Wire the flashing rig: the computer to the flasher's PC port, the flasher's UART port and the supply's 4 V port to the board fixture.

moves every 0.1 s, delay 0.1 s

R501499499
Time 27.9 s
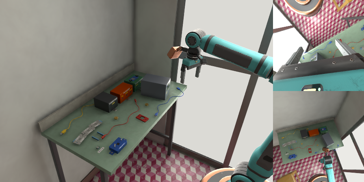C531 R581641517500600500420500441110

B504500500
B514499500
B528497500
B543495500
B554494500
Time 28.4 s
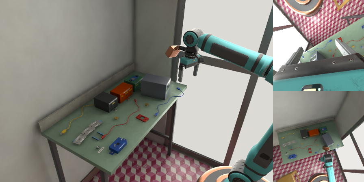C531 R577641524500600500420500441110

B562493501
B566493501
B567493500
B563493500
B556494500
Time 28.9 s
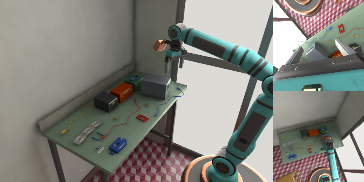C531 R560641552500600500420500441110

B546495501
B533497500
B518498500
hold
hold
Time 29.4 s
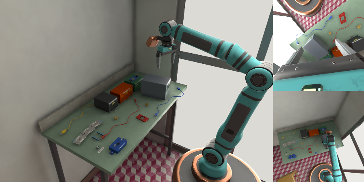C531 R553641565500600500420500441110

hold
hold
hold
hold
hold
hold
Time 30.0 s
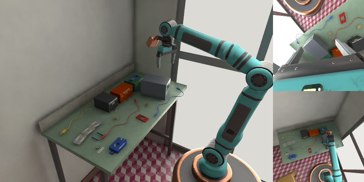C531 R553641565500600500420500441110

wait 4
R493501501501501501460
R484504502502503502460
R474514504504505503460
R468526505506506504460
R464538506508508505462
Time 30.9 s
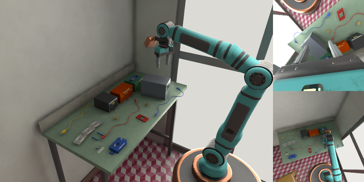C531 R546645566497600504417500444045

R461545506509509505500
R459549507510509506500
R459550507510509506500
R459550507510509506500
R459550507510510505500
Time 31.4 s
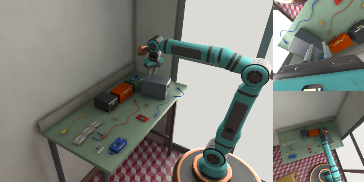C531 R526669569491598520409500458028

R459551508511510505500
R460550508511510505500
R462549507510509504500
R465547506510509504500
R473546506510509503500
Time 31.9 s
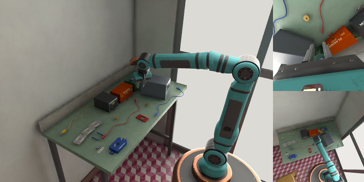C531 R510689572490593535405501470028

R482543504510508503500
R492535503508506502500
R498525501506504502500
R501513501
R502505500501501501500
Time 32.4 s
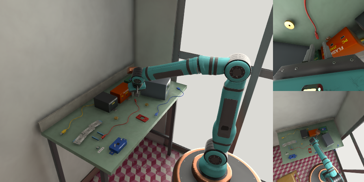C531 R505704574490588546402500479028

hold
hold
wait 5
R502497499
hold
hold
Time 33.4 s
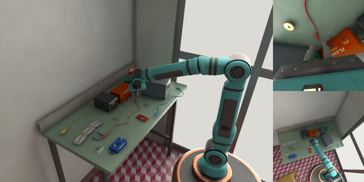C531 R506704574490588546402500479028

hold
hold
R501504501
R501510503500499500500
R501519504
R502523504500498500500
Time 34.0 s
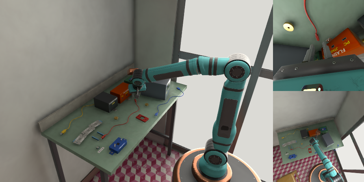C531 R506707574490588546402500478028

R502522503
R502517503
R501511502
hold
R500501500
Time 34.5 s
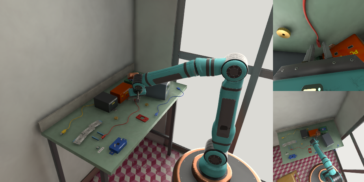C531 R506715576490588546403500477028

R501499499
R501499499500500500472
hold
hold
hold
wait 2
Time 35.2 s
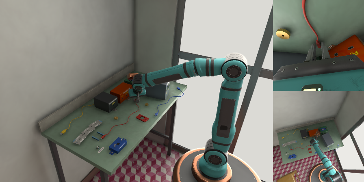C531 R506715575490588546403500477010

hold
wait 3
R501492500
R501484500500499501500
R501474499500498501500
R501468498500498501500
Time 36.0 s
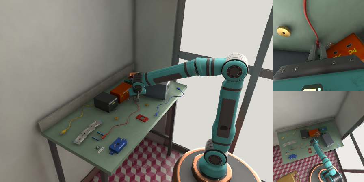C531 R506709575488588546403500476009

R499460495501497501500
R496452491501496503500
R493445484502495505500
R490441479502495508500
R488440474503495509500
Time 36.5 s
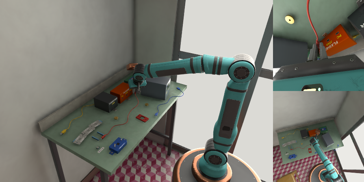C531 R503690571482587547405496471009

R487440472504495510500
R486440470504495510500
R486441470504495511500
R486440470503494511500
R487441470503494510500
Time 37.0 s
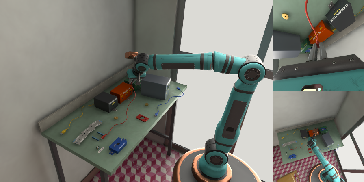C531 R497665558465580549409483463009

R487440470503494510500
R486441469504494510500
R487440470504494510500
R487441469504494510500
R487440470504493509500
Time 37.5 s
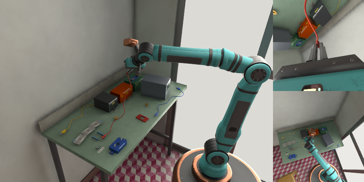C531 R491639545450571550416473454009

R487440471504493509500
R488438473504493508500
R490437476503493508500
R492436481503493506500
R494435485504494505500
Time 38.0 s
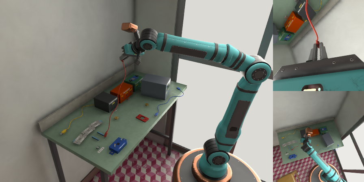C531 R485609533437561547425466443009

R496434491504494503500
R499433494504495502500
R501432498503494502500
R501433499503495502500
R501433503503495501500
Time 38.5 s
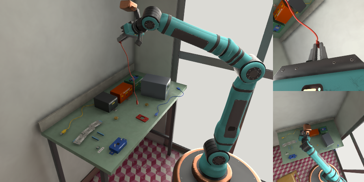C531 R484584531432558545431467436009

R503435508504495500500
R505442521504494498500
R510451534505494497500
R513467548505494496500
R515481556506495495500
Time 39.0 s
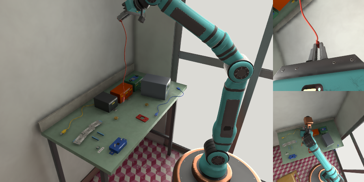C531 R487560543430558542436475427009

R516492556505496495500
R514497550505497495500
R511498539503498496500
R509499527503498497500
R506499515
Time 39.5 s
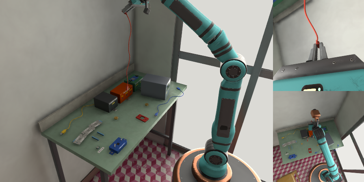C531 R491559561432560542438483423009

hold
hold
hold
hold
R504498508501500499500
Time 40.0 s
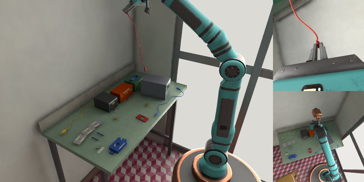C531 R491559563432560542438484423009

R506498518502499498500
R510499533503498497500
R513500545504497496500
R515500556505497495500
R517499563506496495500
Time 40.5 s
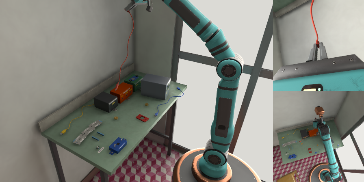C531 R495559580434561543441491420009

R518498566507496495500
R518498567508496495500
R518498566508496495500
R517498566508496496500
R517499566508496496500
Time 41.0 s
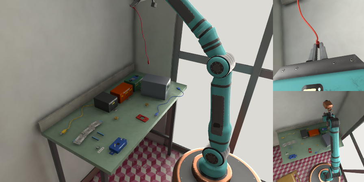C531 R501559607435561545446504416009

R517498567508496497500
R517498567509496497500
R517498567509496497500
R517500566509496498500
R517502565508496498500
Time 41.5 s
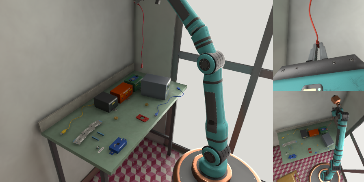C531 R508559636435559548452517414009

R516510562508496499500
R516519556507497498500
R514535543506497499500
R513548528504498498500
R510559513501499499500
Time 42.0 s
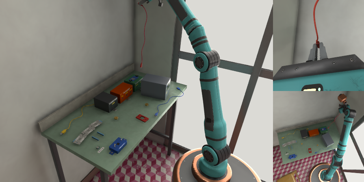C531 R514570660433555550457526413009

R508564502499500498500
R505568497498500498500
R505569495498500497500
R507568493497500498500
R510566490497500498500
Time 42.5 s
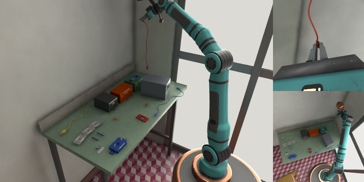C531 R517599660434558549458526413009

R516563486497500497500
R523560482496501496500
R531555477495501495500
R537551473495501495500
R542546470495500495500
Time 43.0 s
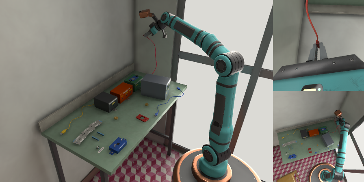C531 R527625652438564546459523412009

R544544467494500494500
R545542466494501494500
R545542466493501494500
R545542466493501495500
R546542466493501495500
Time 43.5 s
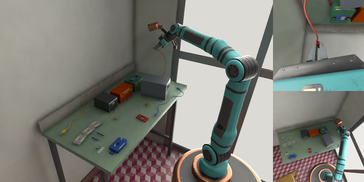C531 R547645638443572540459518410009

R546542466493501495500
R546542466494502495500
R545541466493502495500
R545542466493502495500
R545541466492501495500
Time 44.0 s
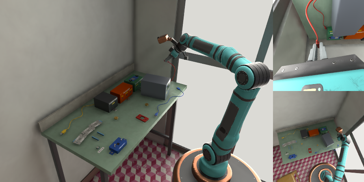C531 R566664624449579534458512410009

R546542467493501495500
R546541466493501495500
R544542466493502496500
R540540464492502496500
R533538464492501496500
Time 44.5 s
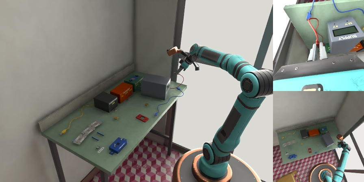C531 R587684608455585526457504410009

R518534466493499496500
R502531470495498497500
R487525480497497498500
R478519489499496500500
R477513497
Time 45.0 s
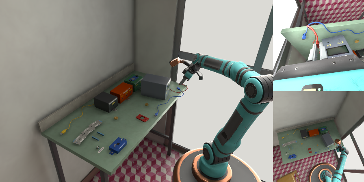C531 R587696598457588519459500409009

R482510500
R490505501500499500500
hold
hold
hold
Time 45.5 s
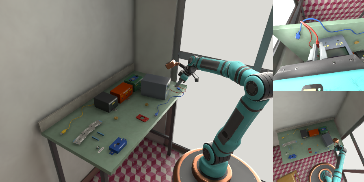C531 R582698599457588518462500408009

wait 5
R500500499
hold
hold
hold
R495500495
R489502492
R482506487
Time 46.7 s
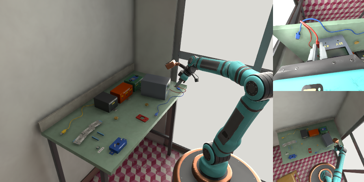C531 R581699598457588518462500408009

R480510487501500501500
R484514490
R492516494
R497516498
R500514499
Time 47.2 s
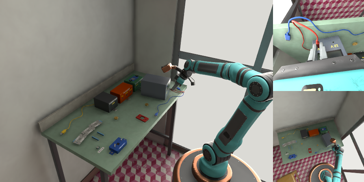C531 R574704594456588519462501408009

hold
R501504499
hold
hold
R500499500
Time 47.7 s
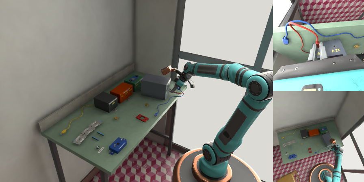C531 R574708594456588519462501408009

R499498501
R496498502
R494499502
R493499502
R493499502
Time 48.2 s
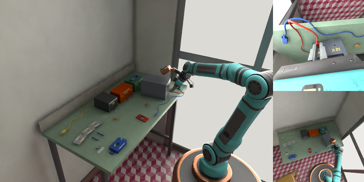C531 R573708595457588519461501408009

hold
R495500501500500501500
R496500501
hold
hold
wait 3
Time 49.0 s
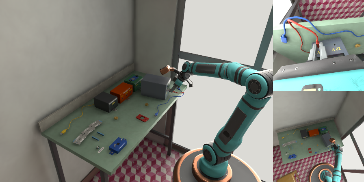C531 R572707595457589518461500408009

hold
hold
R493500502
R491500503
R489500504
R489500504
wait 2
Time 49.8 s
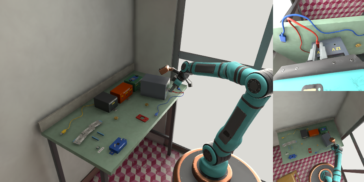C531 R571707596458589518461500408009

hold
hold
hold
R497500500494501504500
R497499500488502507500
R497499500483501509500
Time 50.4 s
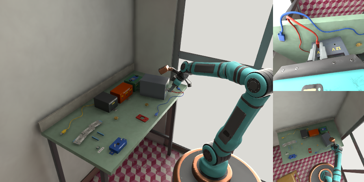C531 R570707596455588513460494408009

R497499501484501508500
R497499501495501504500
R497499501507501498500
R497500500516501494500
R497499499518500493500
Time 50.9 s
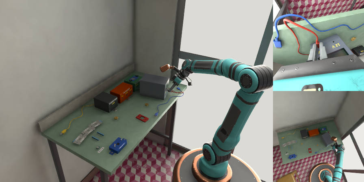C531 R570707596454588510459489409009

R498499499512499496500
hold
R498499500
hold
R498499500501500501500
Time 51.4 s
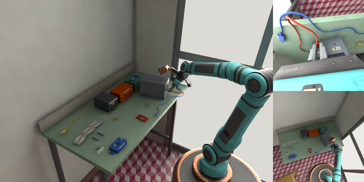C531 R570707596457589518460500408009

hold
hold
R498500500494500504500
R497500500488500506500
R497500500483500509500
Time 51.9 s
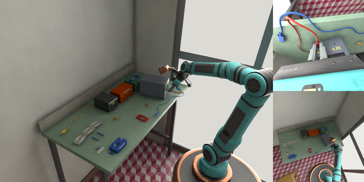C531 R570708596455588514460493409009

R497499501484500508500
R497499501495500504500
R498499501507500498500
R497500500516501494500
R497499500518500493500
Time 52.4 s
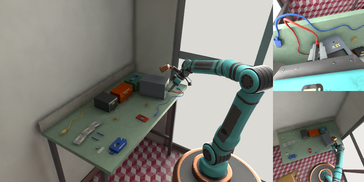C531 R570708596454588512459492409009

R497499500513500496500
hold
hold
R498499500
hold
hold
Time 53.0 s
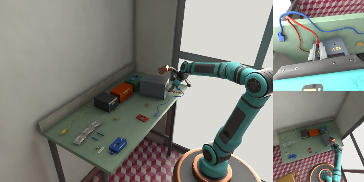C531 R570708596457588519460500409009

R498500500494500503500
R497500500488500506500
R497500501483500508500
R497499501484500508500
R498499501495500504500
R497499501507500499500
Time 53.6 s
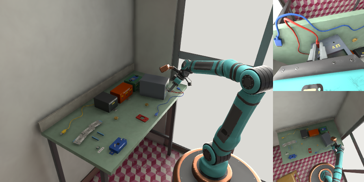C531 R570707596450587502461480410009

R497500500516501494500
R497499500518501493500
R497499500513500496500
hold
hold
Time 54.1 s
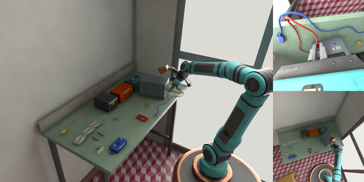C531 R570708596458589519459500409009

hold
R499499499500499501500
R501499499
hold
R501499499501499501500
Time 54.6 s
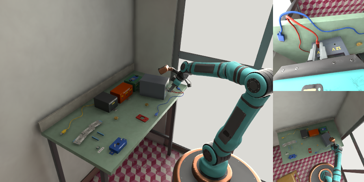C531 R570708596457588519460500408009

hold
hold
hold
R500499500500498500500
R498500501500497500500
R497501502
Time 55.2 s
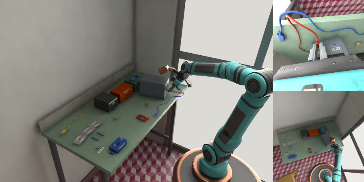C531 R570708596456588518463500407009

R495501502
R493502502500499500500
R491502503
hold
hold
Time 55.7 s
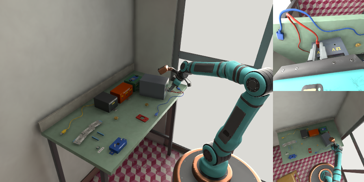C531 R569708597457588517464500407009

hold
hold
R494502501
R492502502500499501500
R490502503500498501500
R490502503
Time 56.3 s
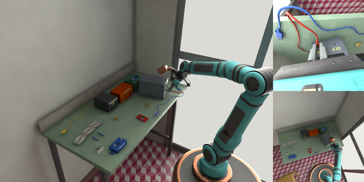C531 R568708597457589517465500406009

R489502503
R489502503
R489502503
R488502504501499502500
hold
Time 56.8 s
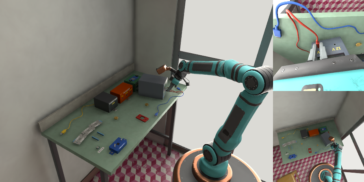C531 R567707598458589516466500406009

hold
hold
R489502504502500506500
R488502504504500508500
R488502504508500506500
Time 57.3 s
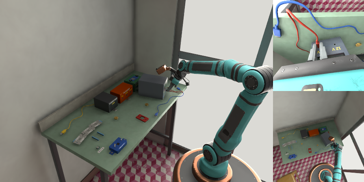C531 R566708598455588516466500406010

R491501502511500502500
R491501502506500502500
R491501503497499505500
R491501503493499507500
hold
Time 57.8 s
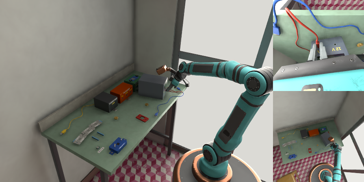C531 R566708598454587517467501406009

hold
hold
R495500502501500502500
R498500500501500501500
R500499500500500501500
R501499499500500500500
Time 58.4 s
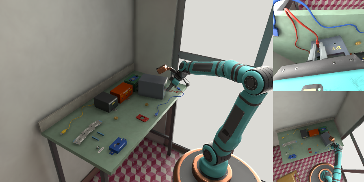C531 R566708598454587516467500406009

hold
hold
hold
R501499499500500500519
hold
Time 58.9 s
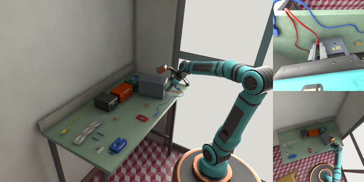C531 R566708598454587516467500406024

hold
hold
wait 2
R505493498
R510487496500501501500
R516479495501506501500
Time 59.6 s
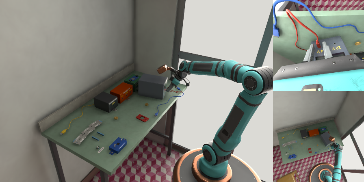C531 R567706598453587516467499406028

R520476496501512501506
R523478503501517500500
R525483511500520500500
R526490519500521501500
R526494524501522501500
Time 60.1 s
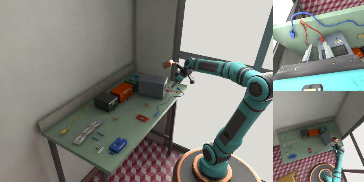C531 R578698601458586528443499418034

R526497526501522501500
R525499527502522500500
R524502527501521500500
R523504525502521500500
R518507520501519500500
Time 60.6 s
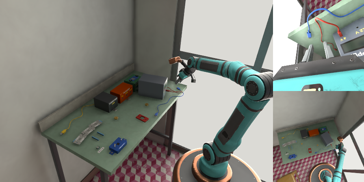C531 R588698612467586540421499438034

R513510514501517500500
R508512507501513499500
R504512503501509499500
R502508500
hold
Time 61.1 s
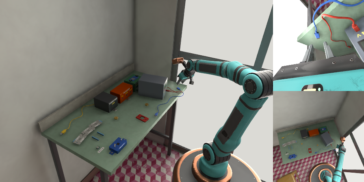C531 R591703616476585546411500454034

R500501499
hold
R500499499
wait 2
R500505500
R499511501
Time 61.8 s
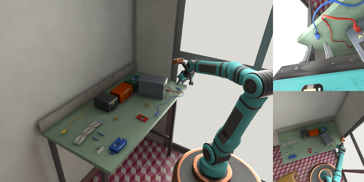C531 R591704616476585546411500454034

R499520503500501500500
R498523504
R499523503
R499518502
R500511501
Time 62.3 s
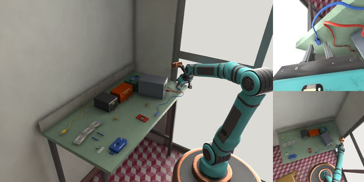C531 R590713618477585547411500455034

R500505500
hold
hold
R501499499500500500466
hold
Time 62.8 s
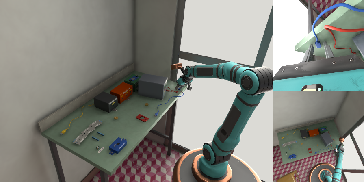C531 R590715618477585547411500455022

hold
hold
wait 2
R500490499
R500480499
R500464499500498501500
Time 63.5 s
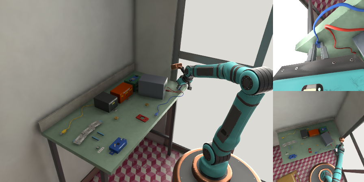C531 R590711618477585546411500455015

R501453498500497501500
R504443493500495500500
R505437488500495500500
R496436485501495500500
R483438485500495500500
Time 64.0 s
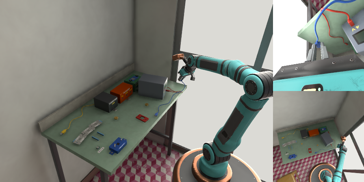C531 R590686614473585545414500449015

R468443486500494500500
R459446487500494500500
R454449488500495501500
R452450489500495501500
R452451489500495501500
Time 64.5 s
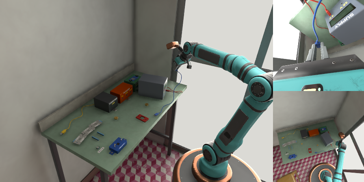C531 R574666609471585543418500443015

R452452489500494501500
R451453488500494501500
R448457488500494501500
R443466485500494500500
R439477482500494501500
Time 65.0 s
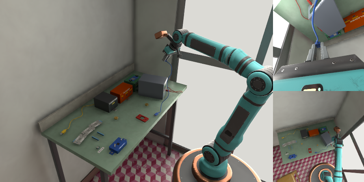C531 R552646604467585540423500436015

R438493480500493501500
R438507478500493501500
R442522477500493501500
R445533477500494501500
R450541477500495501500
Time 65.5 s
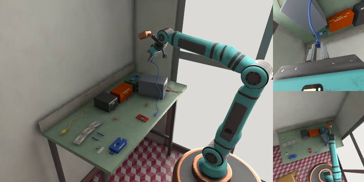C531 R525650595463585537429500429015

R453544477500495500500
R457547475500494500500
R462549472499494500500
R468551468499494501500
R474553465499495501500
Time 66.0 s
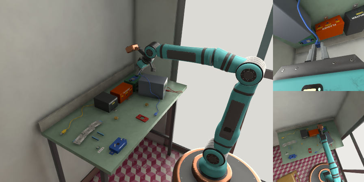C531 R507671584460585534435501424015

R482553462500495501500
R488553461500495500500
R492552460500494500500
R491551463499494500500
R486546472499495500500
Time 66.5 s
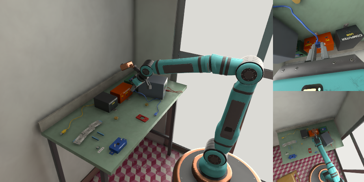C531 R500694567458585531442501419015

R481540483499495500500
R479529494
R481519500500497501500
R489508502500499501500
hold
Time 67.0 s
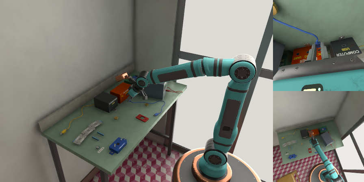C531 R492707564456585528446500416015

hold
hold
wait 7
R499499504
R497499508
R495500511
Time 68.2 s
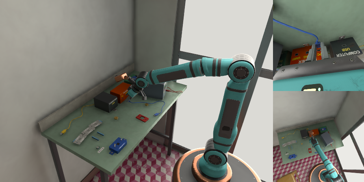C531 R492707564456585528446500416015

R494500511
R493499509
R493499507
R494498505
R495498504
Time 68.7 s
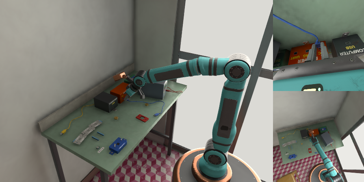C531 R488708569456585528446500416015

R494498504
R494499504501500501500
R494499504
hold
hold
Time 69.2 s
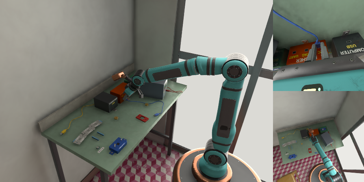C531 R487707569457586528446500416015

R494500504
R494500504502500503500
hold
R494500504
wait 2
R492501506502500503500
R489501508
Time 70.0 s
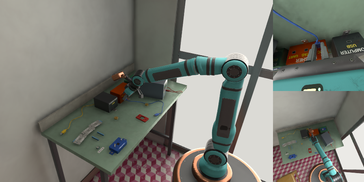C531 R487708569456585528446500416015

R488501509502500504500
R486502509503500504500
R490501507
hold
hold
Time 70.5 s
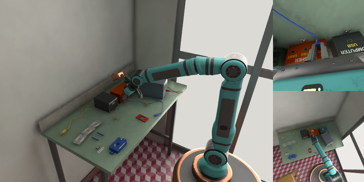C531 R486708570456585528446500416015

R489502508
R488502508503500505500
hold
hold
hold
R499500500500500500500
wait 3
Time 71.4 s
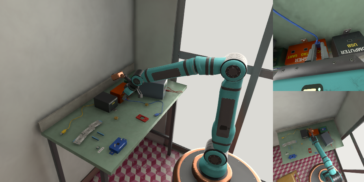C531 R486708570456586528446500416015

hold
hold
R499500501
hold
R500500500
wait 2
R500500500500500500519
hold
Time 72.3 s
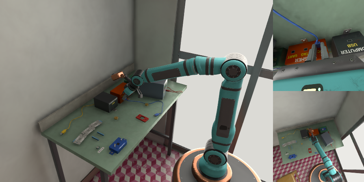C531 R486708570456585528446500416026

hold
hold
hold
hold
R506493497
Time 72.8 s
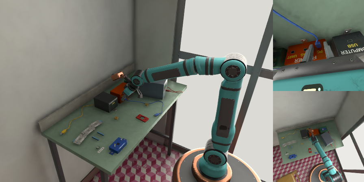C531 R485708570456585528446500416034

R511486493500498500500
R518477488500493501500
R523473484500487501500
R530475480500482501500
R535481477500479500500
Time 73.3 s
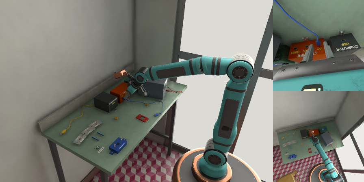C531 R493700565452585523457500410034

R539488475500477500500
R541492475500477500500
R542494474500477500500
R542495474500477500500
R542496473499477500500
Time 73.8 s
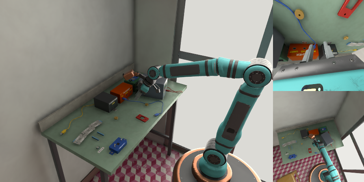C531 R510696554447585506490501400034

R542496474499477500500
R543496474499476500500
R543496474500476500500
R543497474500476500500
R541499475500477500500
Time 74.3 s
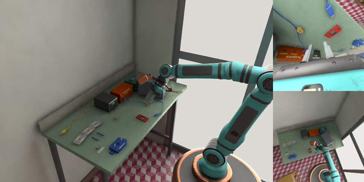C531 R530695542448584485529501404034

R538502478499477499500
R533507480499477499500
R524514486499479499500
R514520491500482499500
R506521496500486499500
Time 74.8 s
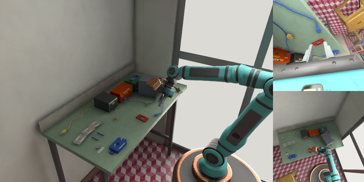C531 R542700535456584470557501418034

R502518498500490499500
R501511499
hold
R501500499
hold
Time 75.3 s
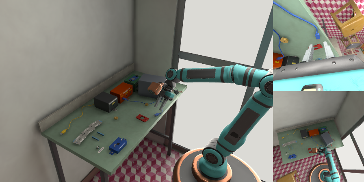C531 R542704535458585467563500422034

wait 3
R500505499500501500500
R499511498
R497520496500502500500
R496523495500503500500
R497522496
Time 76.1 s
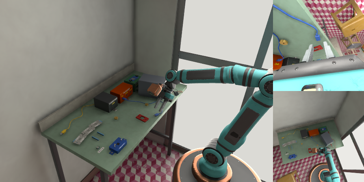C531 R541708534458585467561500421034

R499517498
R500511499
R500506499
hold
hold
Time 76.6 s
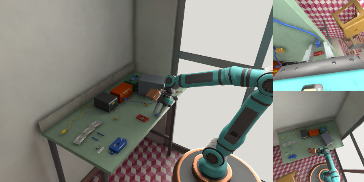C531 R540715534457585468560500420034

hold
R501499499500500500466
hold
hold
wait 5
R501490500
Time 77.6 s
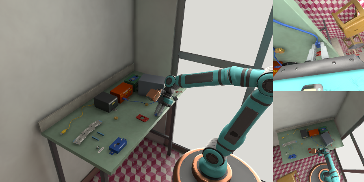C531 R540715534457585468560500420015

R500480500500502500500
R500464501500505500500
R500453502500508500500
R499443507500511501500
R498437511500513501500
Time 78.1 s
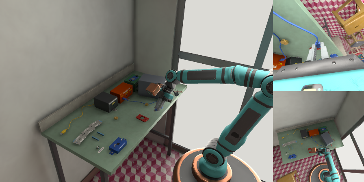C531 R540700535455585471553500415015

R497434516500514500500
R497433519500514500500
R497433520500513500500
R496434521501513501500
R493435520501514500500
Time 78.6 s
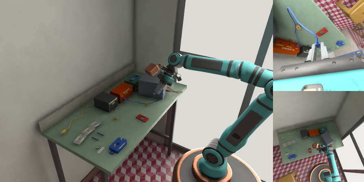C531 R538669544449584482533500405015

R489437519501516500500
R476446512500519500500
R463460504500521501500
R451484493500521501500
R445505485500519501500
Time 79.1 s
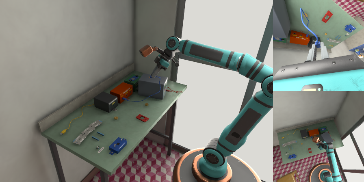C531 R527651547447585496507499400015

R444522479500517501500
R445532477500515501500
R448538477501514501500
R450542479501514501500
R454547483500514501500
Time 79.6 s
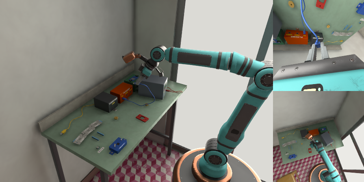C531 R503664539447585509482500402015

R459552488500514501500
R467557494500514500500
R473560499500514500500
R478561503500514500500
R480559506500513501500
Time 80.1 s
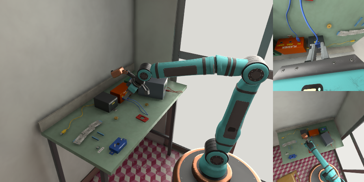C531 R487691537451584521460500408015

R480551509500513501500
R479542512500512500500
R480530512500510500500
R483520510501506500500
R491509506
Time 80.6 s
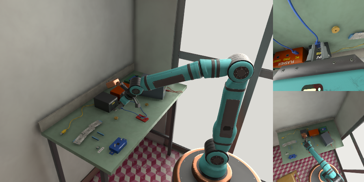C531 R479707541454584528447499415015

hold
R501498501500500500500
R501498500
hold
hold
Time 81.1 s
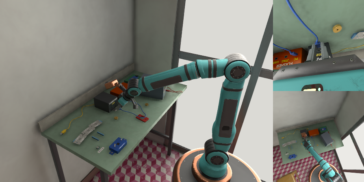C531 R478708542454584529446500416015

hold
R499498504
R497499508
R495499511
R494499510
R494498508
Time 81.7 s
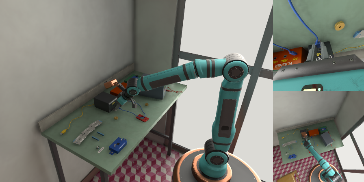C531 R476708545455584529446500416015

R494498507
R494499505
R494499505
R494499504
R494499504500500501500
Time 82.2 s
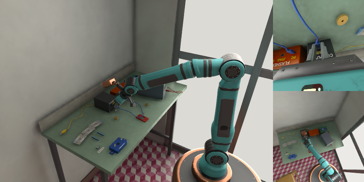C531 R473708547455585529446500416015

R494499504
hold
R495500503501500502500
hold
hold
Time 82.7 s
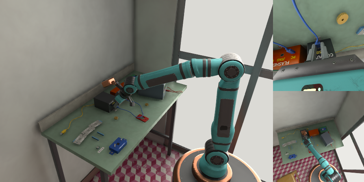C531 R473708547455585528446500416015

hold
R495500503
R494500504502500503500
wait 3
R492501505
R489501507
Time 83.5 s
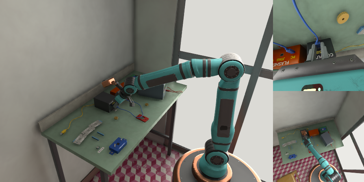C531 R472708547455584529446500416015

R488501508502500504500
R487502509
hold
R490502506
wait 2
R496500503501500502500
R501499500500500501500
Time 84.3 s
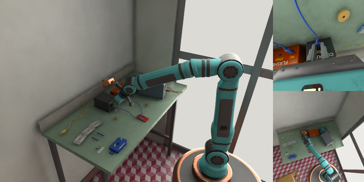C531 R471708548455584529446500416015

R502499499
hold
hold
R502499500500500500519
hold
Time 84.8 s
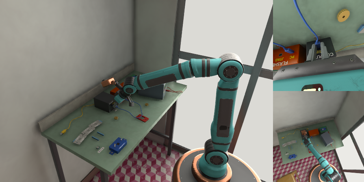C531 R471708548454584528446499416022

hold
R501498499
hold
hold
hold
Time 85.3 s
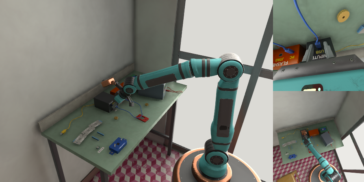C531 R471708548454584528446499416034

R506492497
R512485494500500499500
R521474492499499497500
R526468496497498495466
R530467514495496492500
R530469533494496491500
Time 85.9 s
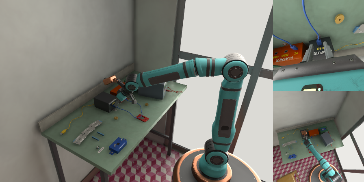C531 R478700546457587526447500415013

R529473549494496490500
R527476555494496490500
R527477556495496490500
R526477557495496490500
R526477557495497490500
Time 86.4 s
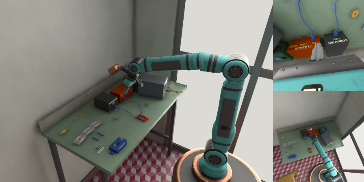C531 R490689567469594515453499412000

R526477557495497490500
R526477557496497490500
R526478556496496490500
R527477557496496490500
R527478557496496490500
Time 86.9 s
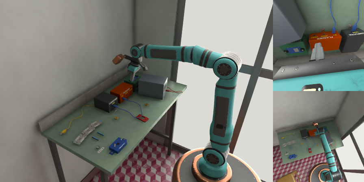C531 R501679592483598507458499409000

R526478557496496490500
R525482554497496489500
R522495546496496488500
R518508534496496488500
R511518519497497490500
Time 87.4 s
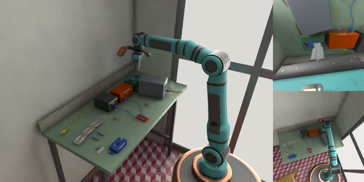C531 R511673615498600500464499407000

R506519508499498493500
R503512500500499497500
hold
R501500499
hold
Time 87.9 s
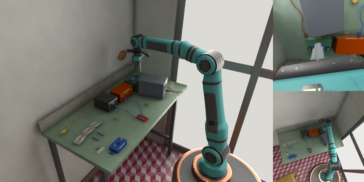C531 R513679618506600498466500406000

hold
hold
hold
R501506499
R501515499
R501526499
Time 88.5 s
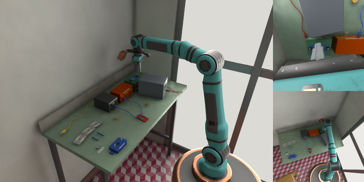C531 R513680618506600498466500406000

R502533499
R505534498
R508530497500500500500
R512519496
R516509494
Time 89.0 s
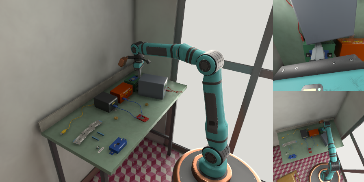C531 R515694618506600498466500406000

R518502493
R519499492
R523498492
R524498491
R524499491
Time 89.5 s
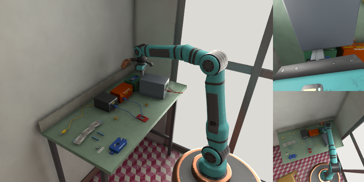C531 R520695616505600498466500406000

R525501490
R524501490
R523502491
R518502492
hold
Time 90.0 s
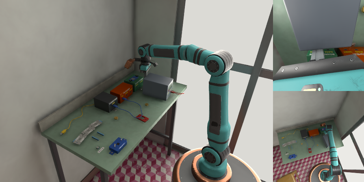C531 R527695614505600499465500406000

hold
hold
hold
R500497506
R497497515500498501500
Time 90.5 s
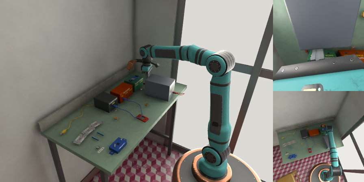C531 R529696613506600498466500406000

R494499531501495503500
R493505543502491505530
R496511551502486508500
R498514550502483511500
R500515539502483511500
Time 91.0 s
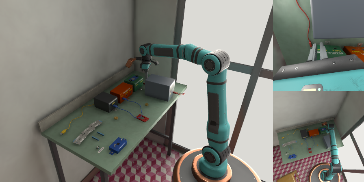C531 R527698628500600500477499403030

R500514525502485510500
R499514511502489508500
R499512503501492506500
R500507500
hold
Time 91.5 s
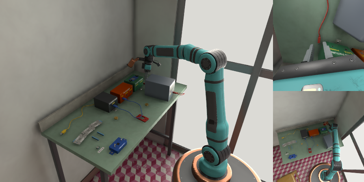C531 R526704637486599500496500400030

hold
R500499499
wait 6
R500499498
hold
hold
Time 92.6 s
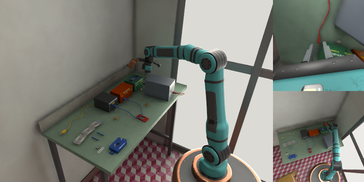C531 R526705637486599500497500400030

hold
R500504499
R500511499500502499500
R499519498500503498500
R499524498500503498500
R499522498500502498500
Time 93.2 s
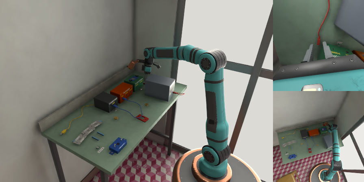C531 R525709637487599500494500400030

R500518498
R500510499
R501505499
hold
hold
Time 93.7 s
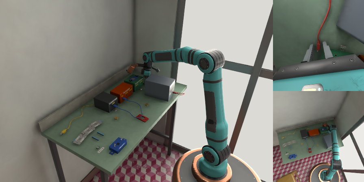C531 R525716637489599500493500400030

hold
R500499499501500500470
hold
hold
hold
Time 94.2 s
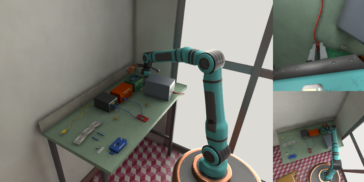C531 R525716636489599501493500400010

R501499500
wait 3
R502492498500501500500
R503485497500503500500
R505477496500508501500
R505473496500513501500
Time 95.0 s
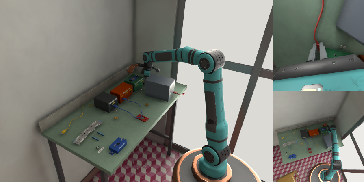C531 R526713636489599501491500400010

R506468495500517500500
R506466494500519500500
R506467492500521500500
R505472489500521500500
R502481486501519500500
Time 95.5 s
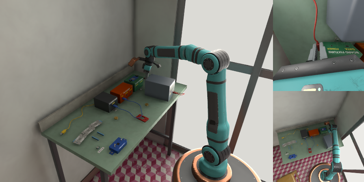C531 R528700634489599504465500407010

R499490485501516500500
R498496484500512500500
R498499485500507500500
R498500489
R499499494500501500500
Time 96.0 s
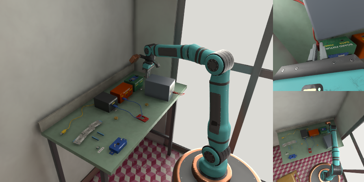C531 R528697628490599507447500415010

hold
hold
hold
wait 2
R499505496
R497512493
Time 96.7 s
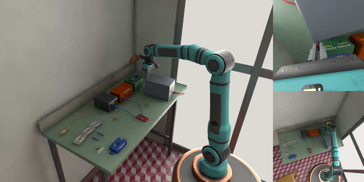C531 R527698626490599506446500416010

R494522488
R492527485
R492525486
R494520489
R497510494
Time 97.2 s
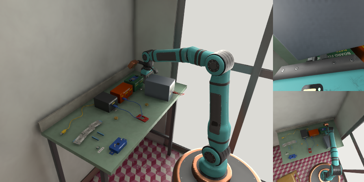C531 R524707622491599507446501416010

hold
R500500498
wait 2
R500499500
R499499500
R497499501
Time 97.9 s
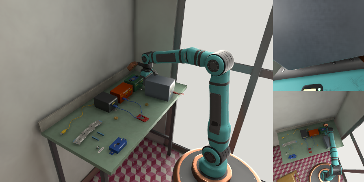C531 R524709621490599506446500416010

R495499502
R494499503
R494499504
hold
R497499501501500501500
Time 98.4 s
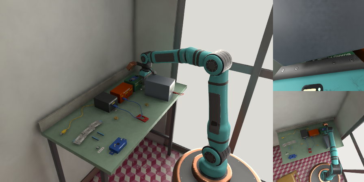C531 R522709622491599506446500416010

R498499501
hold
hold
R497499501
R496499502
R495499503
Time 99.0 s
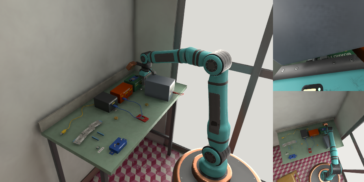C531 R522709622491599507446501416010

R495499502501500502500
R496499502
hold
hold
R495499503
R494499503502500503500
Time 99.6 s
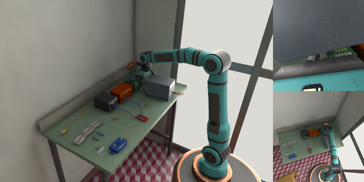C531 R521709623491599506446500416010

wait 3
R498499501501500502500
R501499499501500501500
hold
R501499498
R501498498500500500500
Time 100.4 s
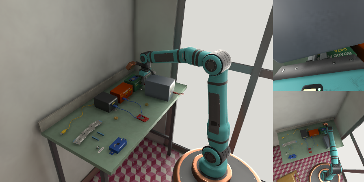C531 R521709623490599507446500416010

hold
hold
R501498499500500500519
hold
hold
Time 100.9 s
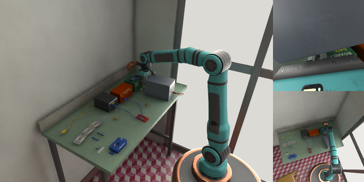C531 R521709623491599507446501416026

hold
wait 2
R501491499
R501481499
R500465499
R499455498500499500504
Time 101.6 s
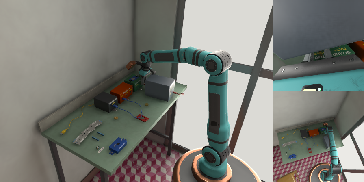C531 R521705622491599507446500416029

R490451489500495500500
R480454478500491500500
R468469464500486500500
R460484456500483500500
R456497452500481500500
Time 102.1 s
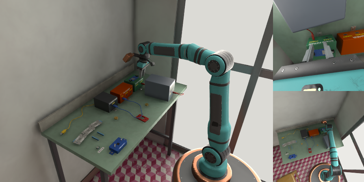C531 R514687614490599506456501410033

R454501451500481500500
R454502450499481500500
R454502450499481500500
R454502450499480501500
R454503450499480501500
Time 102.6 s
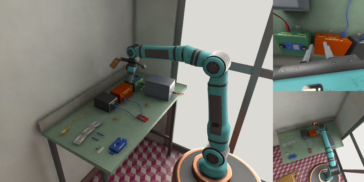C531 R493688593490599503484501401033

R454503450499480501500
R454503450499481500500
R455502450500481500500
R455503450499481500500
R455502451499481501500
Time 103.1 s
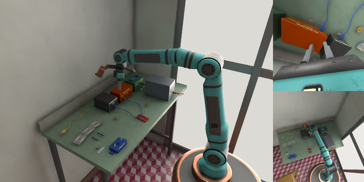C531 R473690571490599499513501401033

R455502451499480501500
R454502451500480501500
R455502450500480500500
R455502450499481500500
R455503451499481500500
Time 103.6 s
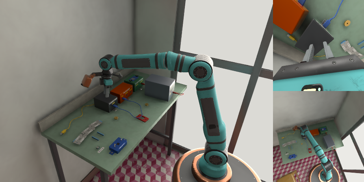C531 R453691549490599497542501409033

R455502451499481501500
R455502451500481500500
R455502450499481500500
R455502451499481500500
R455502451499481501500
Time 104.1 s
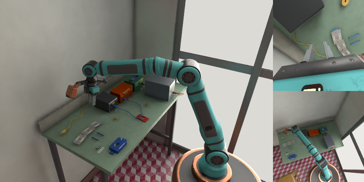C531 R433693528492599493567500425033

R456502451500480501500
R456501450500480500500
R456502451500480500500
R456503452499481500500
R459506454499482500500
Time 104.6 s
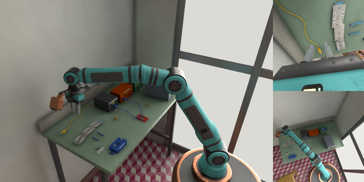C531 R413694506495600492586500449033

R466514462499486500500
R475523472500490501500
R487525485500494501500
R496521494
R500513499
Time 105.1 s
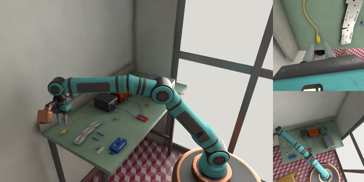C531 R400702493496599490594500465033

hold
hold
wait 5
R502498500
R502497501
hold
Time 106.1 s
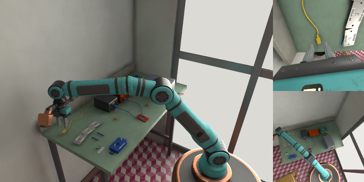C531 R400705493496599490594500465033

hold
hold
R501504499500501500500
R501511499
R501520499500502500500
R501524499500502500500
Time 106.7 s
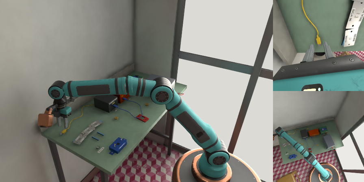C531 R400707493496599490593500464033

R501521499500502500500
R501516498
R501509499
R501505499
hold
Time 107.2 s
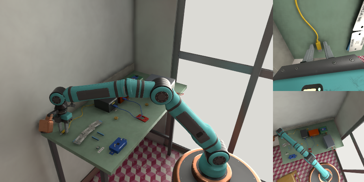C531 R400716492496599490593500462033

hold
hold
R501498500500500500468
hold
hold
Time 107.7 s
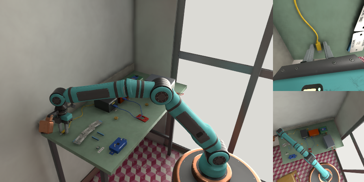C531 R400716492496599490593500462014

hold
hold
hold
hold
R501491500
R502483500
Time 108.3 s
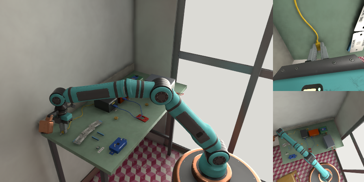C531 R400716492496599490593500462014

R502474501
R502467502500500501500
R504460507501500503500
R506453514502500505500
R511448524503500508500
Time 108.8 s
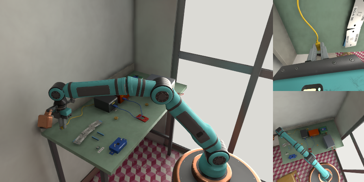C531 R401704494495599491593502462014

R514446532504500511500
R516448538505500513500
R517449540505500514500
R517450542505500515500
R517451542505500515500
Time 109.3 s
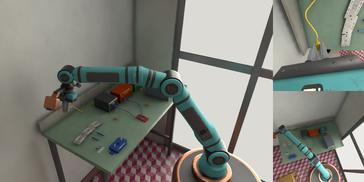C531 R406682508478597496591519463014

R518450542505500515500
R518450542505500515500
R518450542505500515500
R518449543505500515500
R518449542505500515500
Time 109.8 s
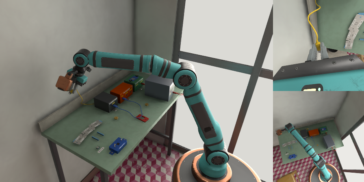C531 R414659529454589503583544466014

R518449542505501515500
R518450542505501515500
R518448542505501515500
R518448542505500514500
R518448539504501514500
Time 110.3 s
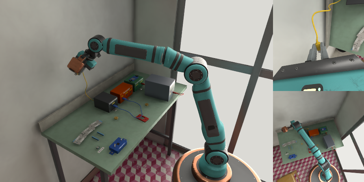C531 R420639546438578509572561468014

R515450533503501512500
R513454527502501510500
R509463519502501507500
R507473513501501505500
R504484506
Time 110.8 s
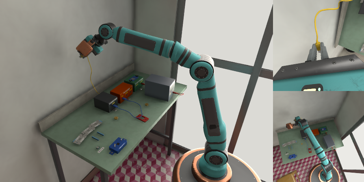C531 R426620559427567512562573470014

hold
hold
hold
hold
hold
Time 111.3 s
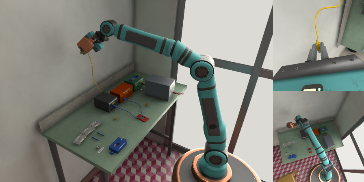C531 R426618560426566513560574470014

hold
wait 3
R504491502500500501500
R505481505500501502500
R507466509500501504500
R507454512500502505500
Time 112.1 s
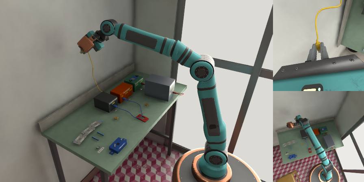C531 R427615561425565513559574470014

R507444513500503505500
R507437512499504505500
R506433510498504504500
R508433507497505504500
R513437497494507503500
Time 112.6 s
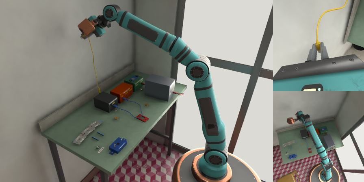C531 R429590566422560515553577465014

R520444485490510502500
R526460469485512500500
R529476459482512500500
R529492452481512499500
R531498449480511500500
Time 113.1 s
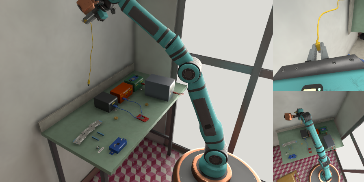C531 R438572556424563516545569444014

R531502447480511501500
R531503446479510502500
R532502444479510503500
R532502443479509504500
R532502443480509506500
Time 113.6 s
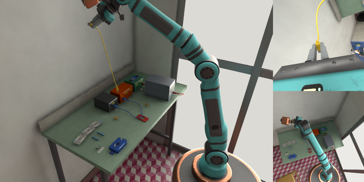C531 R451573533424565508532548419014

R532502442480508508500
R532506444480509509500
R531513447481509509500
R528527457482511508500
R524541469483511506500
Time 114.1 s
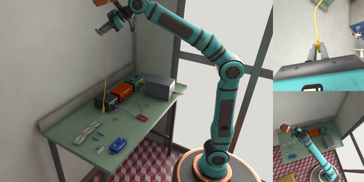C531 R464576509418557501515524404014

R518554484484512503500
R513560495485512500500
R509564505486512499500
R508564510488511498500
R510563517489511497500
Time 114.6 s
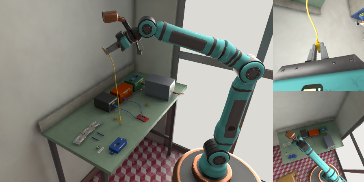C531 R470601504416554504496501400014

R512560524491510495500
R516556532493510493500
R519552539495509490500
R521549544496508488500
R522546547496507486500
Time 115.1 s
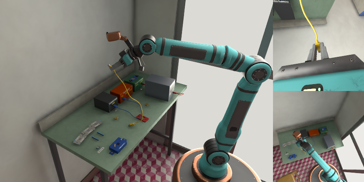C531 R475627516422562509481490402014

R523544548497506486500
R523543549497506485500
R523543549498506485500
R523543549497506485500
R524542549497506485500
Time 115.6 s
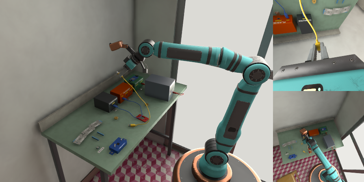C531 R484647538438578511470490405014

R524542549497506485500
R524542549497506485500
R523543548497506485500
R524542548497505485500
R524542548497505485500
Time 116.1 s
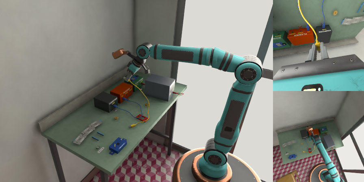C531 R494666559458590511460493409014

R524542549497505486500
R524542548497505486500
R523542547497505486500
R522542544496504486500
R519541538497505488500
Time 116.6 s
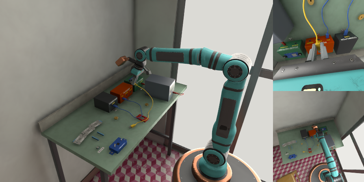C531 R505687582480598508452497412014

R516540531497504490500
R511536521499504493500
R507532513499503496500
R504526506500503498500
R503519502
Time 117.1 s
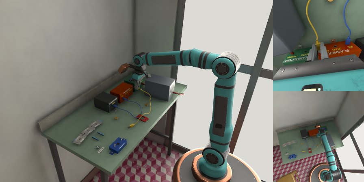C531 R509702591491599505447500415014

R501511500
hold
hold
hold
hold
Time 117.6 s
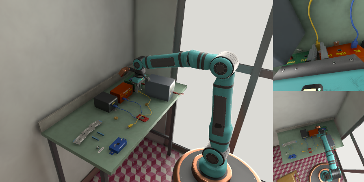C531 R509706592491599506446500416014

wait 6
R503500505
R505501511
R509503520
R512504526
R514504529
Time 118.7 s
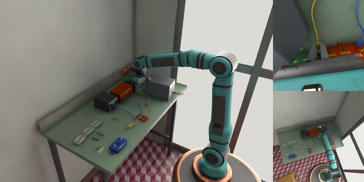C531 R512707597491599505446500416014

R513503529
R510502523
R506502517
R504501510
hold
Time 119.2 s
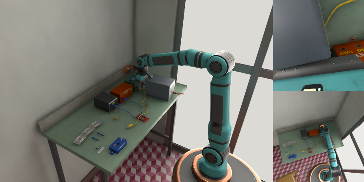C531 R515709607491599505446500416014

hold
hold
hold
R500499499
R499499500
R497498501
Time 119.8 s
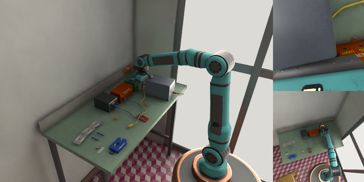C531 R515709607491599506446500416014

R496498503
R494498504500500501500
R493499504
R495499503
R496499502501500501500
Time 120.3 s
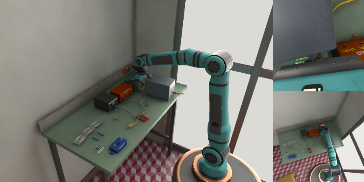C531 R513709609491599505446500416014

hold
hold
R496499502
R494499504
R492499505501500502500
R491499506502500503500
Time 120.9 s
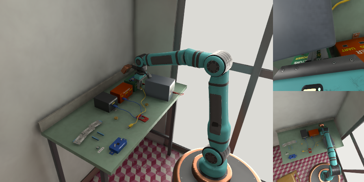C531 R513709609492600505446500416014

hold
hold
R495499503
hold
hold
R494499504502500503500
R493499504
R492499504502500504500
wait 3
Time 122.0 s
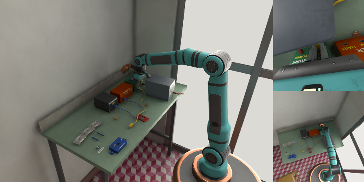C531 R512709610491599505446499416014

R497499502502500502500
R501499499501500501500
R502498499
hold
hold
R501498499500500500519
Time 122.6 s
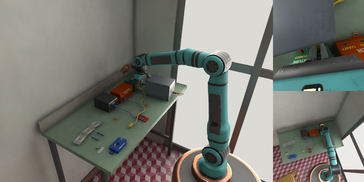C531 R512709610491599506446500416014

hold
R501499499
hold
R501499499
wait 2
R503491498
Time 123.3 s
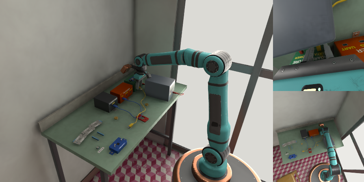C531 R512709609491599505446500416033

R505483496500499500500
R507472491501493501500
R507467484501487501500
R503471469501482501500
R498480455500479501500
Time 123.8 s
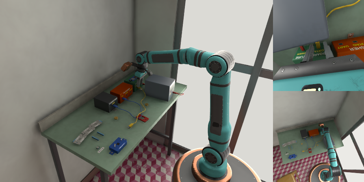C531 R514699604490599505457500410033

R494490444500478502500
R492495439500477502500
R491496437500477502500
R490497436500477502500
R490497436499477502500
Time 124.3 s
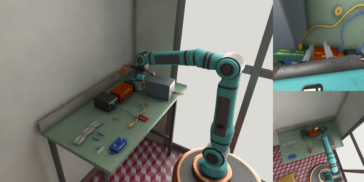C531 R511696582487599502486500401033

R491498436499477502500
R491497436499477501500
R490498436499477502500
R490497436499477502500
R490498436499477502500
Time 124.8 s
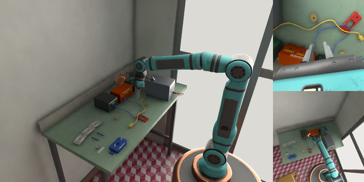C531 R506696551484599496525500403033

R491497435499477502500
R491497435498477502500
R491497436498477501500
R491498437498477501500
R492502442498477501500
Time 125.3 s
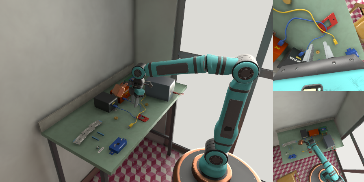C531 R502695526485598491554500416033

R494507448498477502500
R496514464498479501500
R498520478498482501500
R500522491498487500500
R501519497499491501500
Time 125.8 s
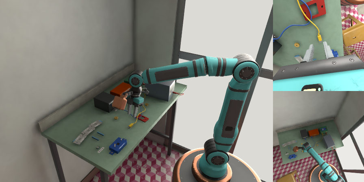C531 R500700508487598484578500437033

R501511499
hold
R501500500
R501499500
hold
hold
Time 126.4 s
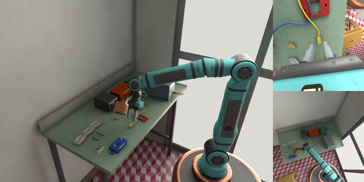C531 R500705508488598483581500441033

hold
R501504498500502500500
R500511497500504500500
R499520495500506500500
R499524495500506500500
R500522495
R500517497500502500500
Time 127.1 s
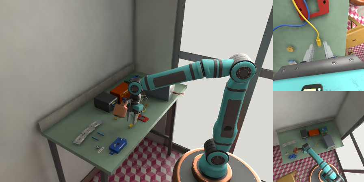C531 R499713506487598484577500436033

R501510498
R501506500
R501501500
hold
hold
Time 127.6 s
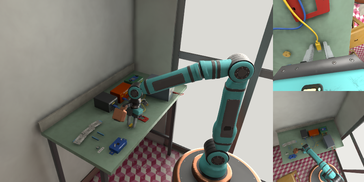C531 R499716506487598484576500435033

R501499500500500500468
hold
hold
hold
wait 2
R501490500500501500500
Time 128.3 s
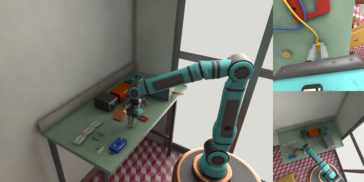C531 R499716506487598484576500435014

R501481500500502501500
R503466502500506501500
R506456505499509502500
R511447512499513502500
R515442519499514503500
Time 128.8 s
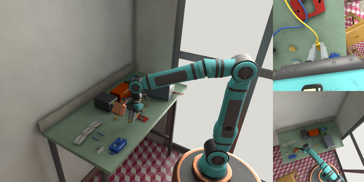C531 R501700509483597485568500427014

R519441524499515504500
R520441526499515504500
R521442526500516504500
R521443527500516504500
R522444530501516504500
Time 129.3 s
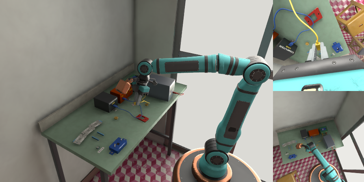C531 R508677519475596488551503414014

R524446533500516504500
R526451539501517504500
R527457544501517504500
R529467549501517503500
R530477554501517502500
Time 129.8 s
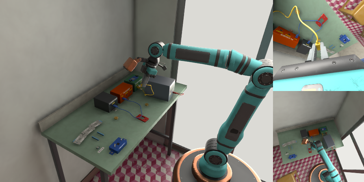C531 R519656536467594495527505404014

R529491558501518501500
R526503559501518500500
R517519558500519499500
R506532554499519498500
R494545545498519498500
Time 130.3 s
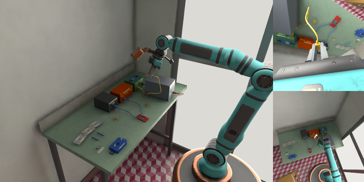C531 R528659561466594504500504400014

R484552535498518497500
R477556525498517497500
R472556521498516497500
R468554518498516498500
R465552517498516499500
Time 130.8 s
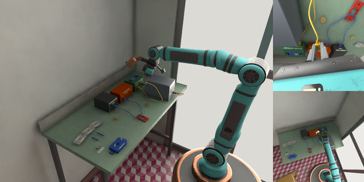C531 R518682574472596508474501403014

R463548517499516500500
R464545517500516501500
R477542518501516501500
R491539517501515502500
R504531515501511501500
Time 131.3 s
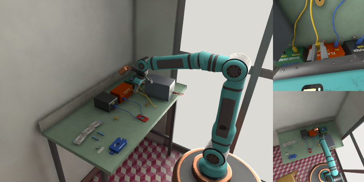C531 R505703582475596514451500413014

R507522511500507501500
R505512506
hold
hold
hold
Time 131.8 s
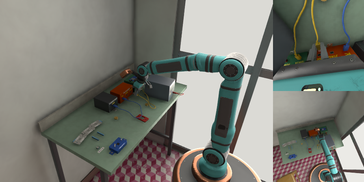C531 R507709585475596515446499416014

hold
R501499500
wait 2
R499499504501500501500
R497499508
R495499511501500501500
R494499511501500501500
R493499509
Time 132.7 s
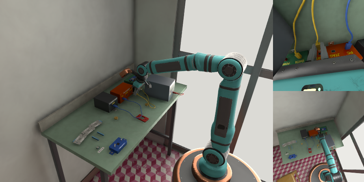C531 R505709588474595517446500416014

R493499506
R494499504
R494499504
R494499504
R493499505
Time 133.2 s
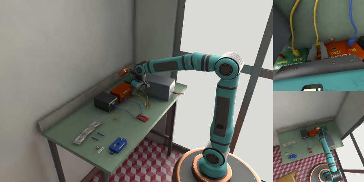C531 R502709590474595517446500416014

hold
hold
R497499502501500502500
hold
hold
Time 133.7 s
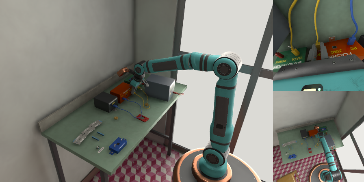C531 R501709591474595516446500416014

R496499503
R493499504
R491499506501500502500
R490500506502500503500
hold
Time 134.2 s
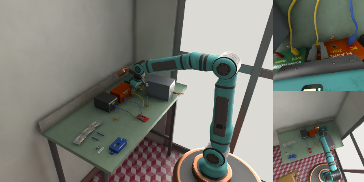C531 R501709591474595516446499416014

R491500506
hold
hold
R493500504502500503500
R493500505
R492500505
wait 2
R497499502502500502500
R501499499501500501500
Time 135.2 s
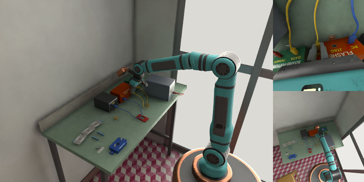C531 R500709592474595516446499416014

R502499499
hold
hold
R501498499500500500519
hold
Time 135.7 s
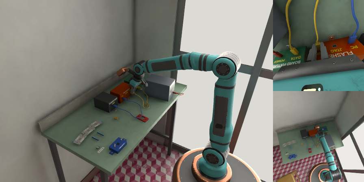C531 R500709592474595516446499416030

hold
hold
hold
hold
R504493498
R508486496
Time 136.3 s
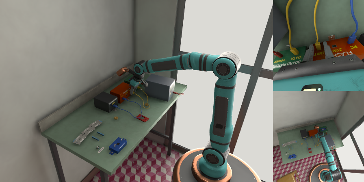C531 R500709591474595516446499416033

R513474492501500501500
R517466489
R524460485503500504500
R528459482505500507500
R529463482507500511500
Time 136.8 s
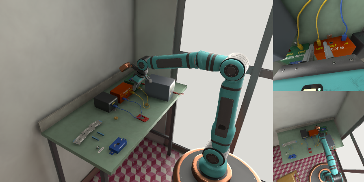C531 R508695587470593519446500416033

R525470484507500511500
R519479489506500510500
R513485492505500507500
R507491495
hold
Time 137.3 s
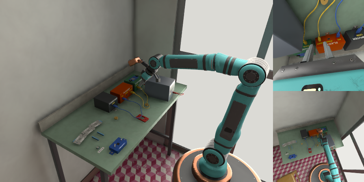C531 R516686582458586527446500416033

hold
hold
hold
hold
hold
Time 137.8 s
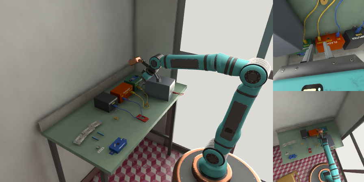C531 R516686582458587527446500416033

hold
hold
hold
hold
hold
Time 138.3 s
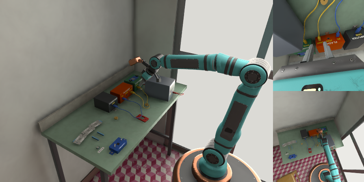C531 R516686582458587527446500416033

done
